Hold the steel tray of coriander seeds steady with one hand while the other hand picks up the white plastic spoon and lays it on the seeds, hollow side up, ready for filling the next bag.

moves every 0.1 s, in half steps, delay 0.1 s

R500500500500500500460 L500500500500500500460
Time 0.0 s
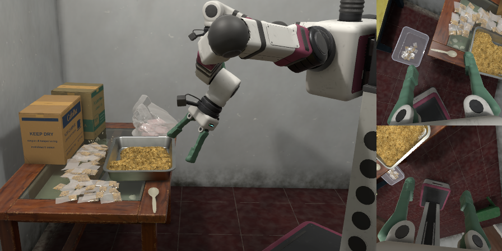C519 R527577631500600500572500569100e585540628 L500608522444583500453469583100e527525475

R498504500498502502460 L498500502498504498460
R494508499499504506460 L495502507493512495460
R488514500498506509500 L492504512488520492500
R484516501496506511500 L490504514484524491500
R482518501497508515460 L489504514484528489460
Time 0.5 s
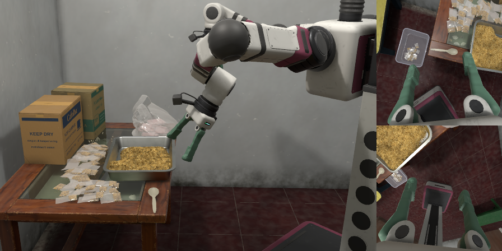C519 R525579631494600498575506566085e585544628 L498609524449586500463479591088e527529473

R480520500495510517460 L489504516484530489460
R480524500493510518462 L491504516486532489460
R480522500495512517500 L490504514488532488460
R480522500495512517500 L490504514488532488467
R480520500493512518500 L490502514489534488500
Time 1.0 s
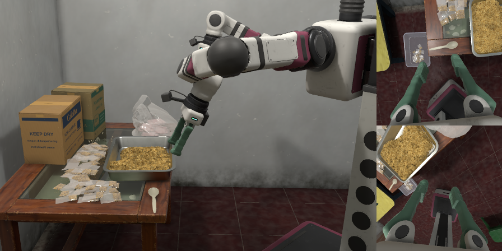C519 R519585631478597495579521558040e588554629 L495610528459591501490495599044e527537473

R482520499493512516500 L490502514492534489500
R482518501493510516500 L492502514492534491500
R482518501493510518500 L492500512494534491500
R482518501491512516500 L490500510496534491500
R484516499491512516500 L490500510496536491500
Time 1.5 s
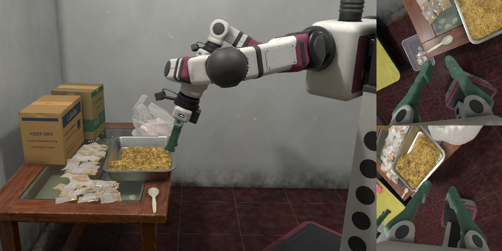C519 R514591631462592491580537547038e591562629 L493610531470595506523501597029e526541473

R484516501493512516500 L492498510497536493500
R484516501493512516500 L492498510499536494500
R484514501491512516500 L491498508501536494500
R484514501491510516500 L491498506501536494500
R486514501491510516500 L491496506503536495500
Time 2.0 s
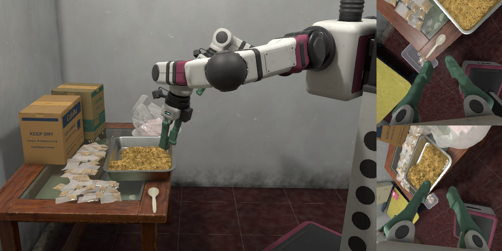C519 R509595631448585489578552534038e594569628 L490610533480597514554499584029e526543473

R486512503491512516500 L489496504504536497500
R486512503491512516500 L488494502504536499500
R486512503491512516500 L488494502506536499500
R488512502490512514500 L490494500506536501500
R490510502490510514500 L489494498509536502500
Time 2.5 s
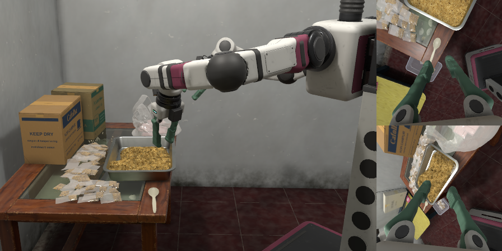C519 R506598632436576489573564522038e597575627 L488608534488597523577495563029e526543473

R491508504490510514500 L487492496509536504500
R491508504490510514500 L487492494509536504500
R493508503492508512500 L486490492509536506500
R494506503494508509500 L486492492510532508500
R494506503493508507500 L488492490508530509500
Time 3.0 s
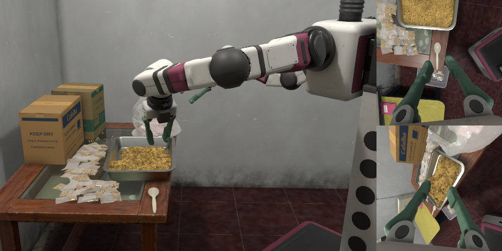C519 R503600633427567489567574510038e600580625 L484606533493594534594495533029e527541472

R494504503495506507500 L490492490507526507500
R496504503495504507500 L490492492507522507500
R498504502495504507500 L493494493505516507500
R498502502 L495496495503512506500
R498500500498502502500 L497498496502508502500
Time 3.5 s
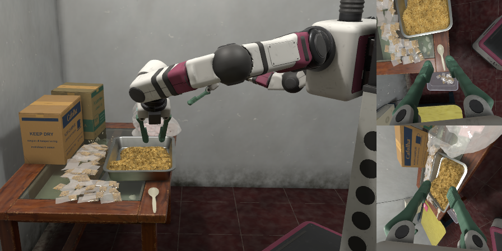C519 R502602634422562490562578503038e601582624 L481604530495591541599500512029e528539471

hold
hold
hold
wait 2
R500504500 L500504500
R500514500e500514500 L500514500e500510500
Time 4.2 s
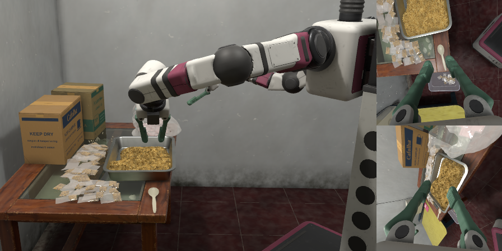C519 R502602634422562490562579502038e602583624 L481604530496591542599500510029e528540471

R502528500e500530500 L500526500e500522500
R500540500e500540500 L500540500e500538500
R500550500e502544500 L500550500e502552500
R500552500e502544500 L500552500e502556500
R500544500e500542500 L500544500e500546500
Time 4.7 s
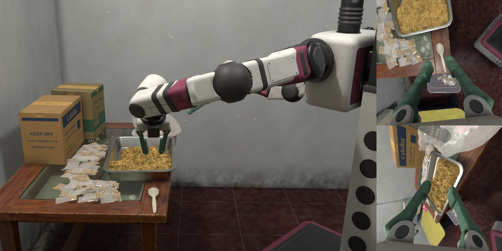C519 R502612633422562490562579502038e602591624 L481614530496591542599500511029e529549471

R500542500e500542500 L500542500e500542500
R500544500e500542500 L500544502e500546500
R500542500e500542500 L500542502e500542500
R500540500e500542500 L500540500e500538500
R502540500e500542500 L500540500e500538500
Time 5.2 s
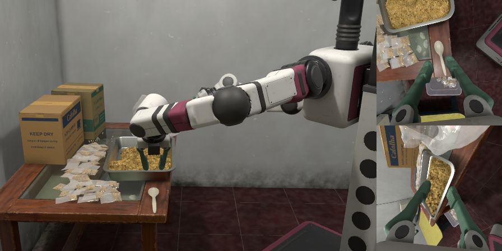C519 R502624633422562490562579502038e602603624 L481626530496591542599500511029e529562471

R502542502e500542500 L500542500e500542500
R500542500e500542500 L500542500e500542500
R500534500e498540502 L500534500e500530500
R500520500e498530502 L500520500e498512500
L500508500
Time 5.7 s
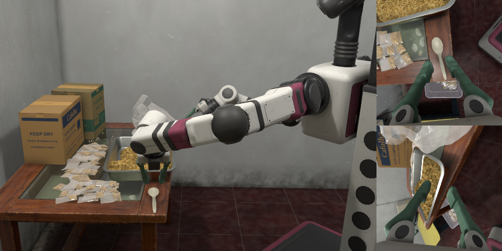C519 R502635633422562490562579502038e602616624 L481637530496591542599500511029e528572471

hold
R500502500
hold
hold
R483514497
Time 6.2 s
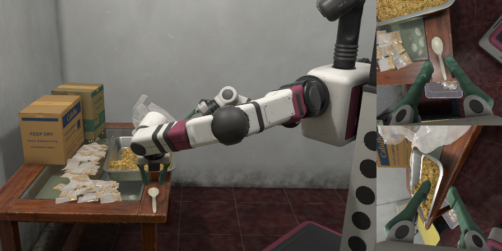C519 R502635634422562490562579502038e602616624 L481637530496591542599500511029e528573471

R464528495
R458534494
R460532493
R466526494
R477518498
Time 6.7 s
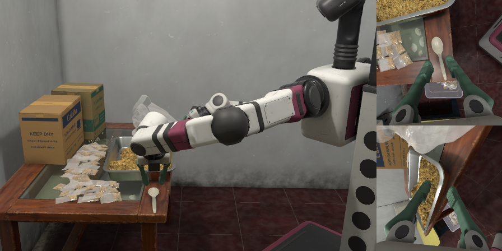C519 R493643632422562489562579502038e595608625 L481637530496591542599500511029e528573471

R490510500
hold
hold
R500500502500500500462
hold
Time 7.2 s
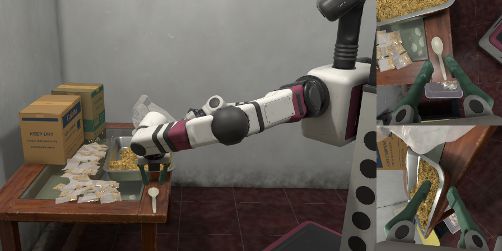C519 R491644632422562489562579502038e592601625 L481637530496591542599500511029e528573471

hold
R500500500
hold
hold
hold
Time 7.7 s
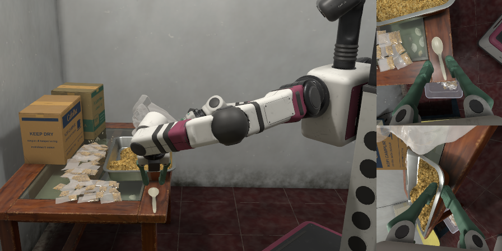C519 R491645632422562490562579502008e592601625 L481637530496591542599500511029e528573471

hold
hold
hold
hold
hold
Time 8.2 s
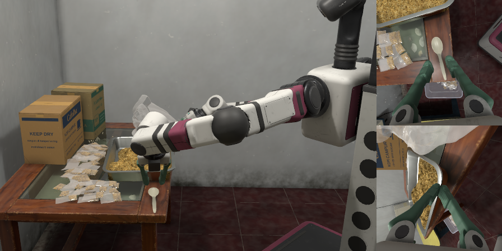C519 R491644632422561490561579502000e592601625 L481637530496591542599500511029e528573471

hold
hold
R500504498500500500526
hold
hold
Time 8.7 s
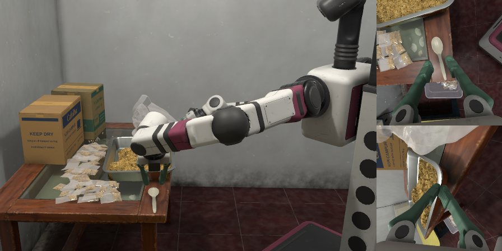C519 R491644632422561490561579502000e592601625 L481637530496591542599500511029e528573471

hold
hold
hold
hold
hold
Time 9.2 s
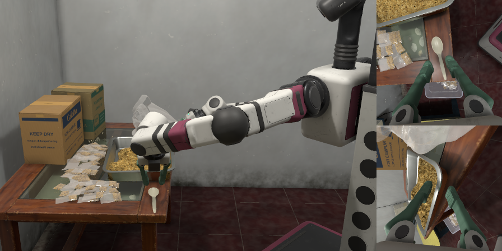C519 R491644632422561490561579502032e592601625 L481637530496591542599500511029e528573471

R500500498502502500500
R499500496506504501500
R497502493509508502500
R492502491509510502500
R489504494509510502500
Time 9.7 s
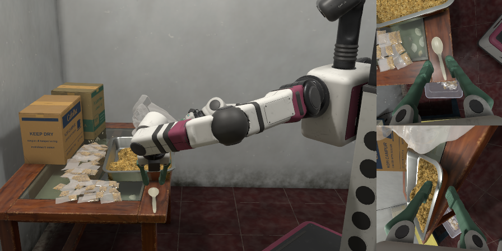C519 R490645631421561497561579503032e592605622 L481637530496591542599500511029e528573471

R487506496507506503500
R489506496
hold
R500500500500502500500
hold
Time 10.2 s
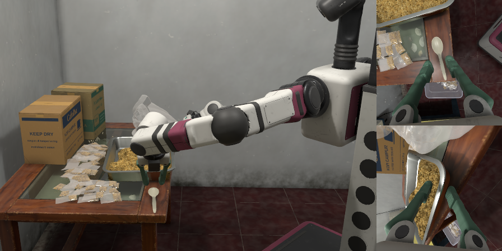C519 R488646630420560501560580504032e590602621 L481637530496591542599500511029e528573471

hold
R500500502
hold
hold
R500500500500500500468
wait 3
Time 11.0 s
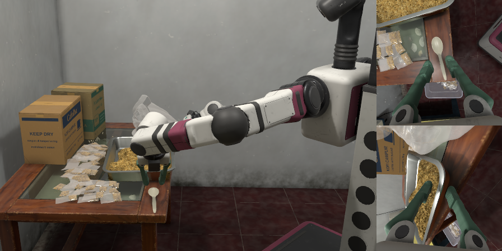C519 R488646630420560502560580504032e590602621 L481637530496591542599500511029e528573471

hold
hold
hold
hold
hold
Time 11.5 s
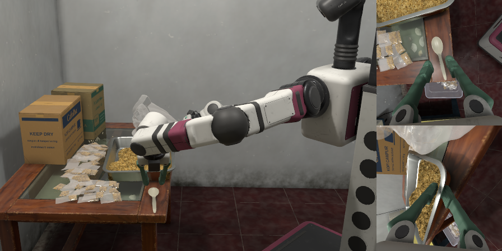C519 R488646630420560502560580504009e590602621 L481637530496591542599500511029e528573471

R500500500500500500500
hold
hold
hold
hold
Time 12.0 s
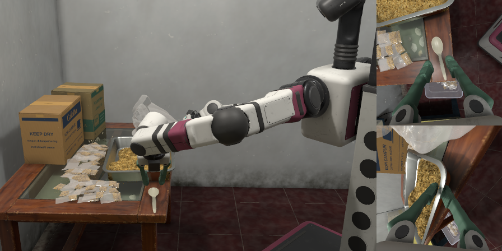C519 R488646630421561501561579505007e590601621 L481638530496591542599500511029e528573471

hold
hold
hold
hold
hold
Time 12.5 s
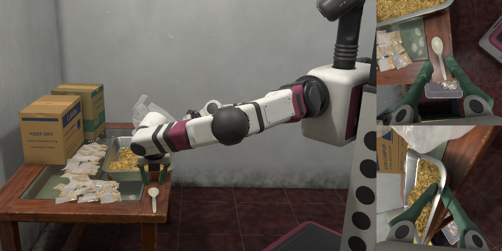C519 R488646630421562501562579505007e590601621 L481637530496591542599500511029e528573471

L500516502
L499536506
L497546507
L497550507
L499544506
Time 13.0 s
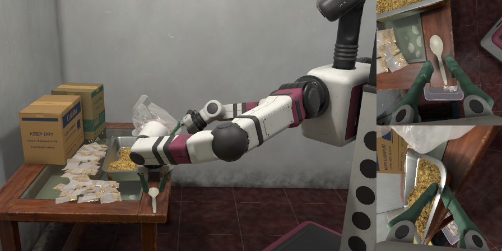C519 R488646630421562501562579505007e590601621 L481646531496591542599499511029e529583471

L499536504
L501528504
L500518502
L500508500
R498500500
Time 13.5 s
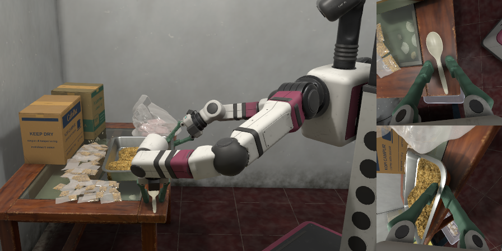C519 R488646630421562501562579505007e590600621 L481653532496591542599500510028e530593474

hold
L500504500500500500490
L500504500500500500490
L500504500500500500490
hold
hold
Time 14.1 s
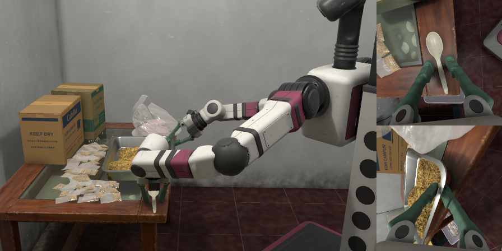C519 R488646630421562501562579505007e590600621 L481653532496591542599500510025e530593474

L500502500500500500487
hold
hold
hold
hold
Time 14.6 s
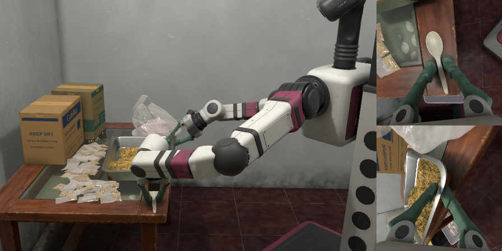C519 R488646630421562501562579505007e590600621 L481654532496591542599500510009e530594474

L500500502500498500497
hold
L500492500
L500474498
L500458498
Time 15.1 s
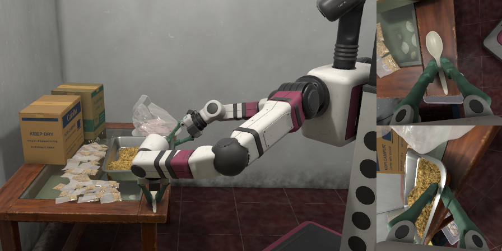C519 R488646630421562501562579505007e590600622 L481652532495591542599500511007e529591473

L500448498
L502452498
L502460498
L500472498
hold
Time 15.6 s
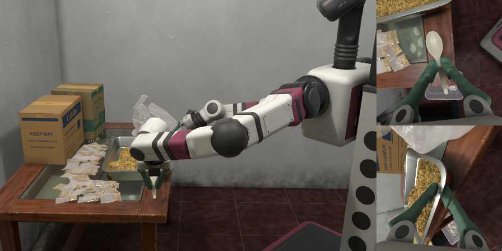C519 R488646630421562501562579505007e590600622 L481640531495591542599500511007e528578471

hold
hold
hold
L493492526
L486486554500498500500
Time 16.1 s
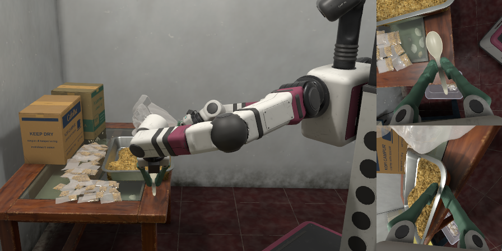C519 R488646630421562501562579505007e590600622 L481639531495591542599500511007e528577471

R498500500 L478484578500494500500
L473486591500492500500
L470488599500494500500
L471492603500494502500
L469494606500492502500
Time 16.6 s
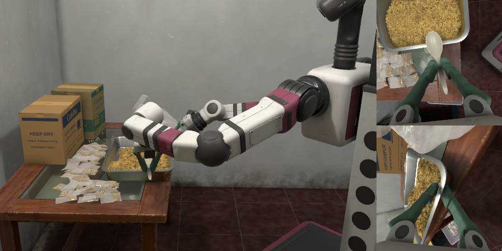C519 R488646630421562501562579505007e590601621 L475636552494591542599499515007e519594487

L469496604500492500500
L471500603500492500500
L471504603500492502500
L469508602501492504500
L470514597500494502500
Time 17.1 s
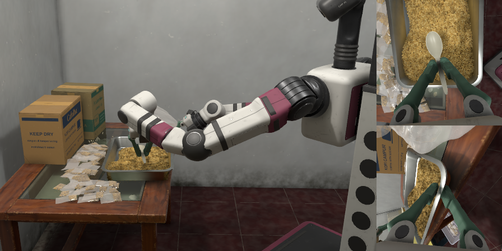C519 R488646630421562501562579505007e590600621 L466636584491591541597499523007e511602524

L474522587500494502500
L478528574501494504500
L483536550
L488538531500496502500
L492534512
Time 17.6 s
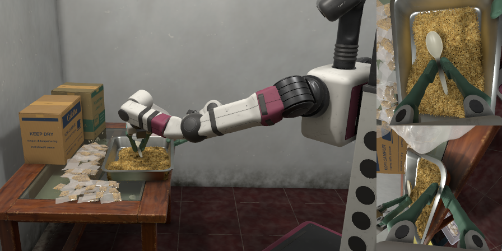C519 R488646630421562501562579505007e590600621 L461643604489591540596500527007e512598543

L496526503
L497516496
L498506498
hold
hold
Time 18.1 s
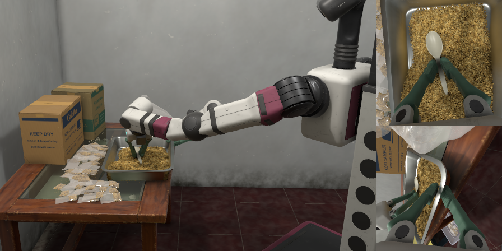C519 R488646630421562501562579505007e590600621 L460648605488591540596500528007e512599544

hold
hold
hold
hold
hold
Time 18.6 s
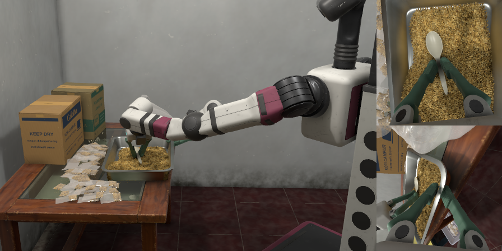C519 R488646630421561501561579505007e590600621 L460648605488591541596500528007e512599544

hold
hold
hold
L500500500
hold
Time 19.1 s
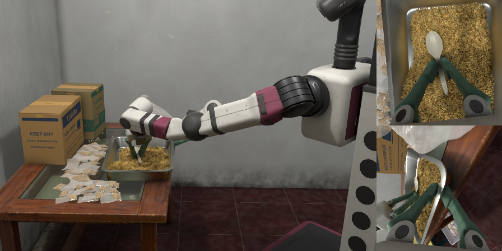C519 R488646630421562501561579505007e590600621 L460648605488591541596500528007e512599544

hold
hold
hold
hold
hold
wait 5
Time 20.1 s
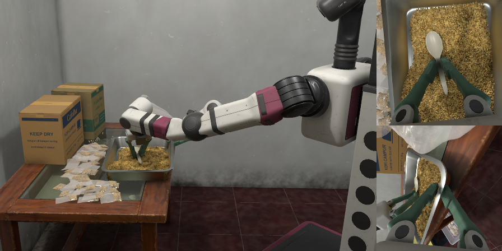C519 R488646630421562501561579505007e590600621 L460648605488591541596500528007e512599544

hold
hold
hold
hold
hold
hold
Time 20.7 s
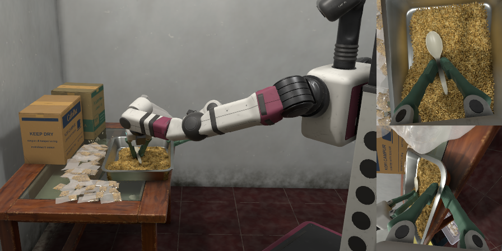C519 R488646630421562501562579505007e590600621 L460648605488591541596500528007e512599544

hold
hold
hold
hold
hold
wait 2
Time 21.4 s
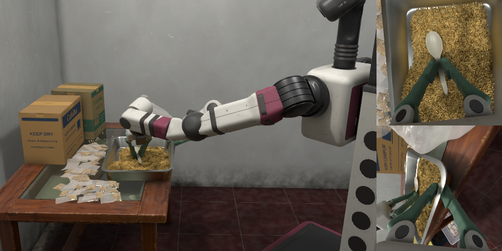C519 R488646630421562501562579505007e590600621 L460648605488591541596500528007e512599544

hold
hold
hold
hold
hold
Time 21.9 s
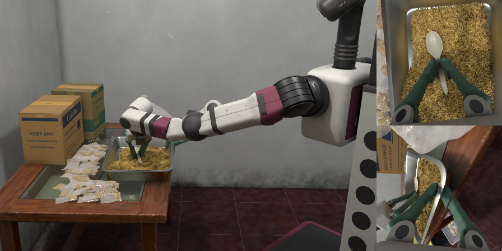C519 R488646630421562501562579505007e590600621 L460648605488591541596500528007e512599544

hold
hold
hold
hold
hold
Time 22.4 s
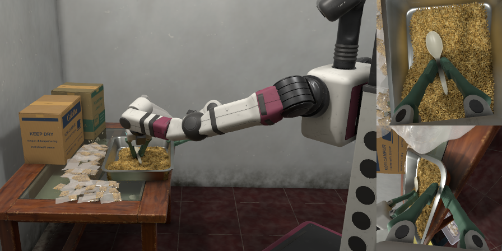C519 R488646630421562501562579505007e590600621 L460648605488591541596500528007e512599544

hold
hold
hold
hold
hold
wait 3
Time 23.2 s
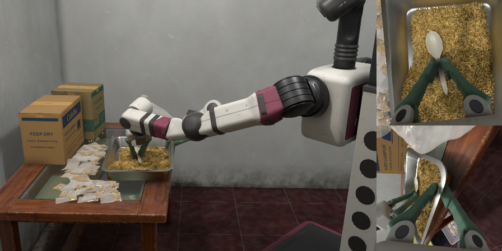C519 R488646630421562501562579505007e590600621 L460648605488591541596500528007e512599544

hold
hold
hold
hold
hold
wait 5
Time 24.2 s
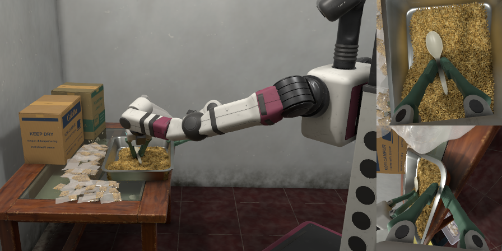C519 R488646630421562501562579505007e590600621 L460648605488591541596500528007e512599544

hold
hold
hold
hold
hold
hold
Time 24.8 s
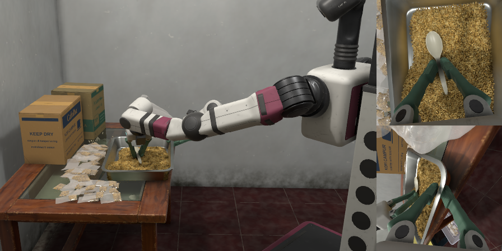C519 R488646630421562501562579505007e590600621 L460648605488591541596500528007e512599544

hold
hold
hold
hold
hold
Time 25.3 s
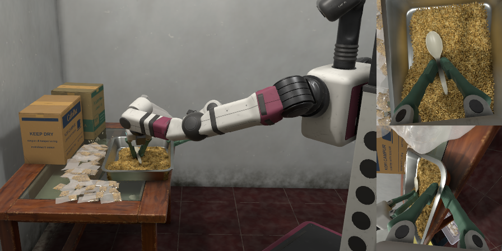C519 R488646630421562501562579505007e590600621 L460648605488591541596500528007e512599544

hold
hold
hold
hold
hold
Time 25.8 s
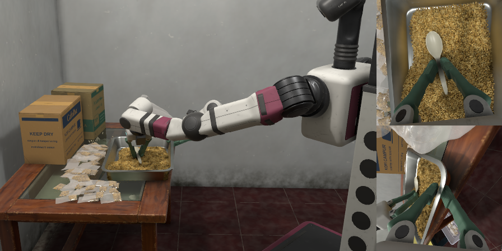C519 R488646630421562501562579505007e590600621 L460648605488591541596500528007e512599544

hold
hold
hold
hold
hold
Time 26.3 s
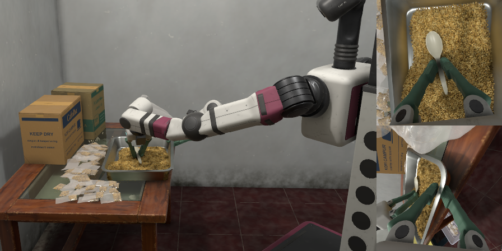C519 R488646630421562501562579505007e590600621 L460648605488591541596500528007e512599544

hold
hold
hold
hold
hold
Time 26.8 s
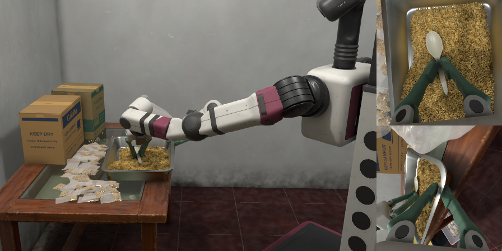C519 R488646630421562501562579505007e590600621 L460648605488591541596500528007e512599544

hold
hold
hold
hold
hold
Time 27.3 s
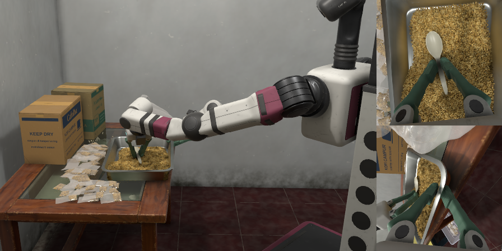C519 R488646630421562501562579505007e590600621 L460648605488591541596500528007e512599544

hold
hold
hold
hold
hold
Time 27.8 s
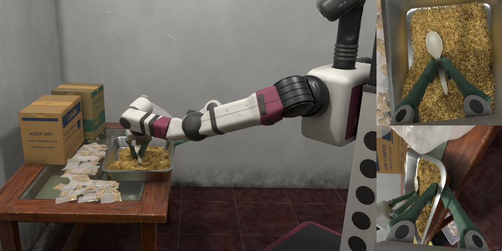C519 R488646630421562501562579505007e590600621 L460648605488591541596500528007e512599544

hold
hold
hold
hold
hold
hold
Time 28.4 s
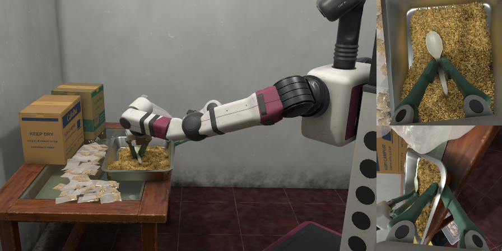C519 R488646630421562501562579505007e590600621 L460648605488591541596500528007e512599544

hold
hold
hold
hold
hold
hold
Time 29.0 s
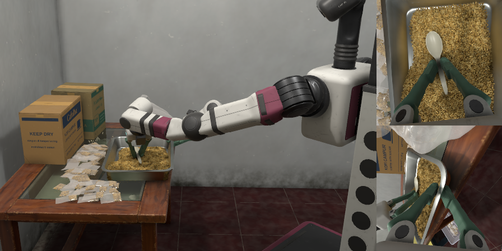C519 R488646630421562501562579505007e590600621 L460648605488591541596500528007e512599544

hold
hold
hold
hold
hold
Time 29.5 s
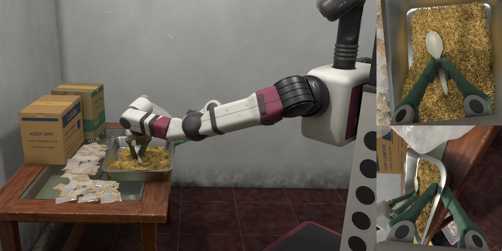C519 R488646630421562501562579505007e590600621 L460648605488591541596500528007e512599544

hold
hold
hold
hold
hold
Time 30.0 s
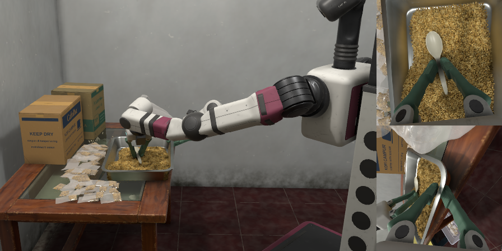C519 R488646630421562501562579505007e590600621 L460648605488591541596500528007e512599544

hold
hold
hold
hold
hold
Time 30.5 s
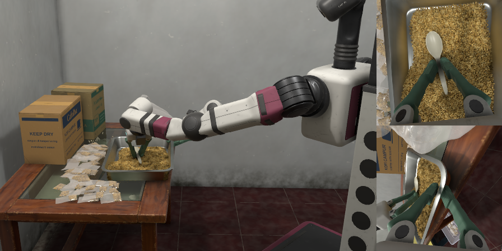C519 R488646630421562501562579505007e590600621 L460648605488591541596500528007e512599544

hold
hold
hold
hold
hold
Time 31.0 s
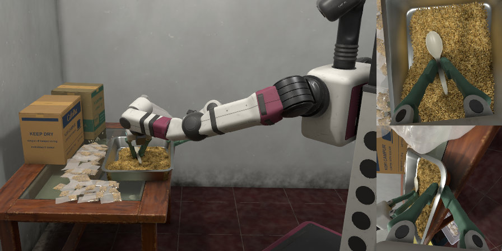C519 R488646630421562501562579505007e590600621 L460648605488591541596500528007e512599544

hold
hold
hold
hold
hold
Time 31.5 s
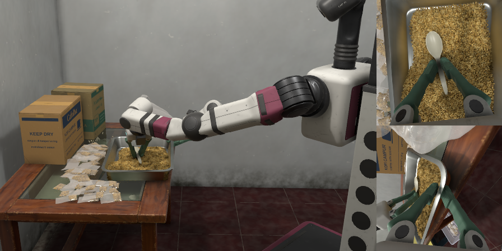C519 R488646630421562501562579505007e590600621 L460648605488591541596500528007e512599544

hold
hold
hold
hold
hold
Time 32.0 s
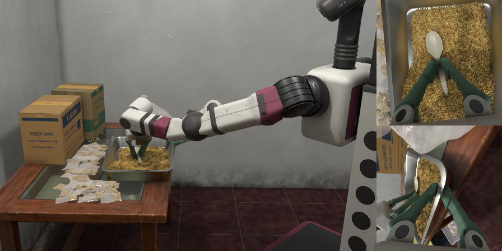C519 R488646630421562501562579505007e590600621 L460648605488591541596500528007e512599544

hold
L500500500500500500521
hold
hold
hold
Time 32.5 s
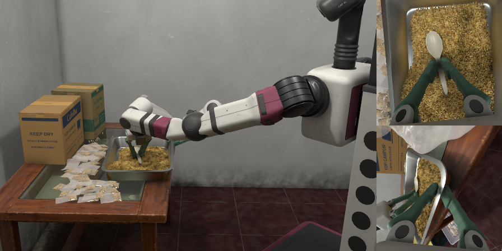C519 R488646630421562501562579505007e590600621 L460648605488591541596500528007e512599544

hold
hold
hold
hold
hold
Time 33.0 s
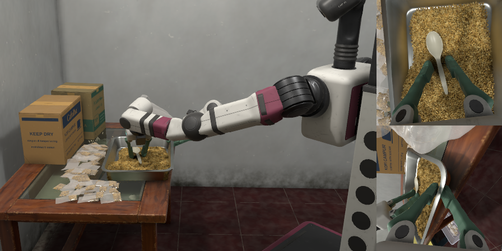C519 R488646630421562501562579505007e590600621 L460648605488591541596500528028e512599544

L500488498
L501472496
L503454493
R500500500499502504531 L504438489500500500540
L504430487500500500540
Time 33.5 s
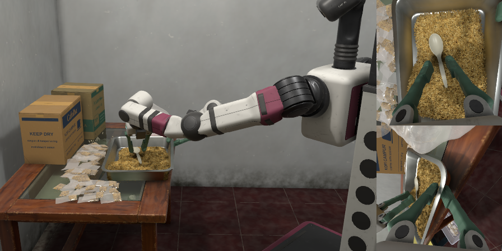C519 R488646630421562501562579505007e590600622 L460640604488591541596500528028e511598542

L505428485500500500540
R498500500 L506432487500502500540
L506440487500502498540
L504452489500500498540
L502462491500500500540
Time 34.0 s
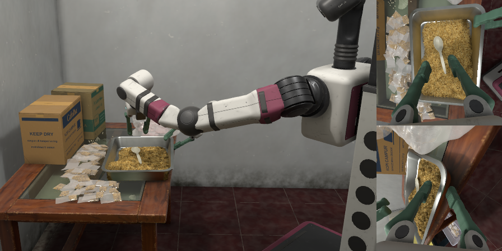C519 R488646630420560502560580504038e590601621 L462621600488590541596500528047e508592538

R507492503498498500500 L501476494500500500540
R519480504496496499500 L502490498500500498540
R532468510493494497500 L502498500500500498535
R541458512493492497540
R543456512493492497540
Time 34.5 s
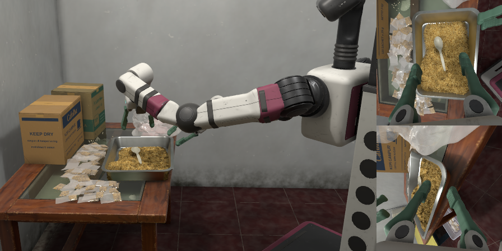C519 R494639632421561496561579503038e596611622 L462618599488591541596500528092e508590537

R541460510494494499540
R534466510494494499540
R528474509496494499540
R517482505498496498540
R506492501500500498536
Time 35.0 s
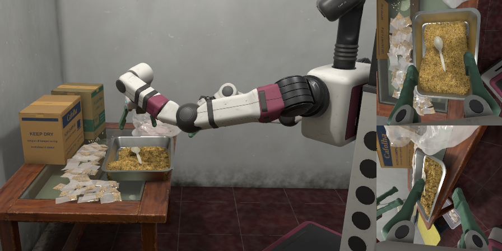C519 R502632634422561490562579503068e601615625 L462618599488591541596500528100e508590537

R500498500500500500500
hold
hold
hold
hold
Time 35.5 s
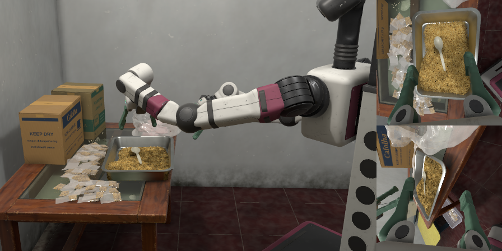C519 R502631634422562490562579503100e601615625 L462618599488591541596500528100e508590537

hold
hold
hold
hold
hold
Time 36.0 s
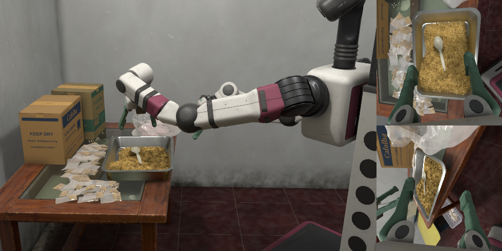C519 R502631634422562490562579503100e601615625 L462618599488591541596500528100e508590537

hold
hold
hold
hold
hold
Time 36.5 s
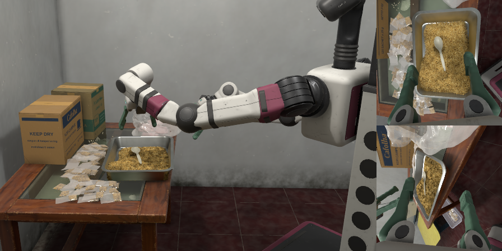C519 R502631634422562490562579503100e601615625 L462618599488591541596500528100e508590537

done
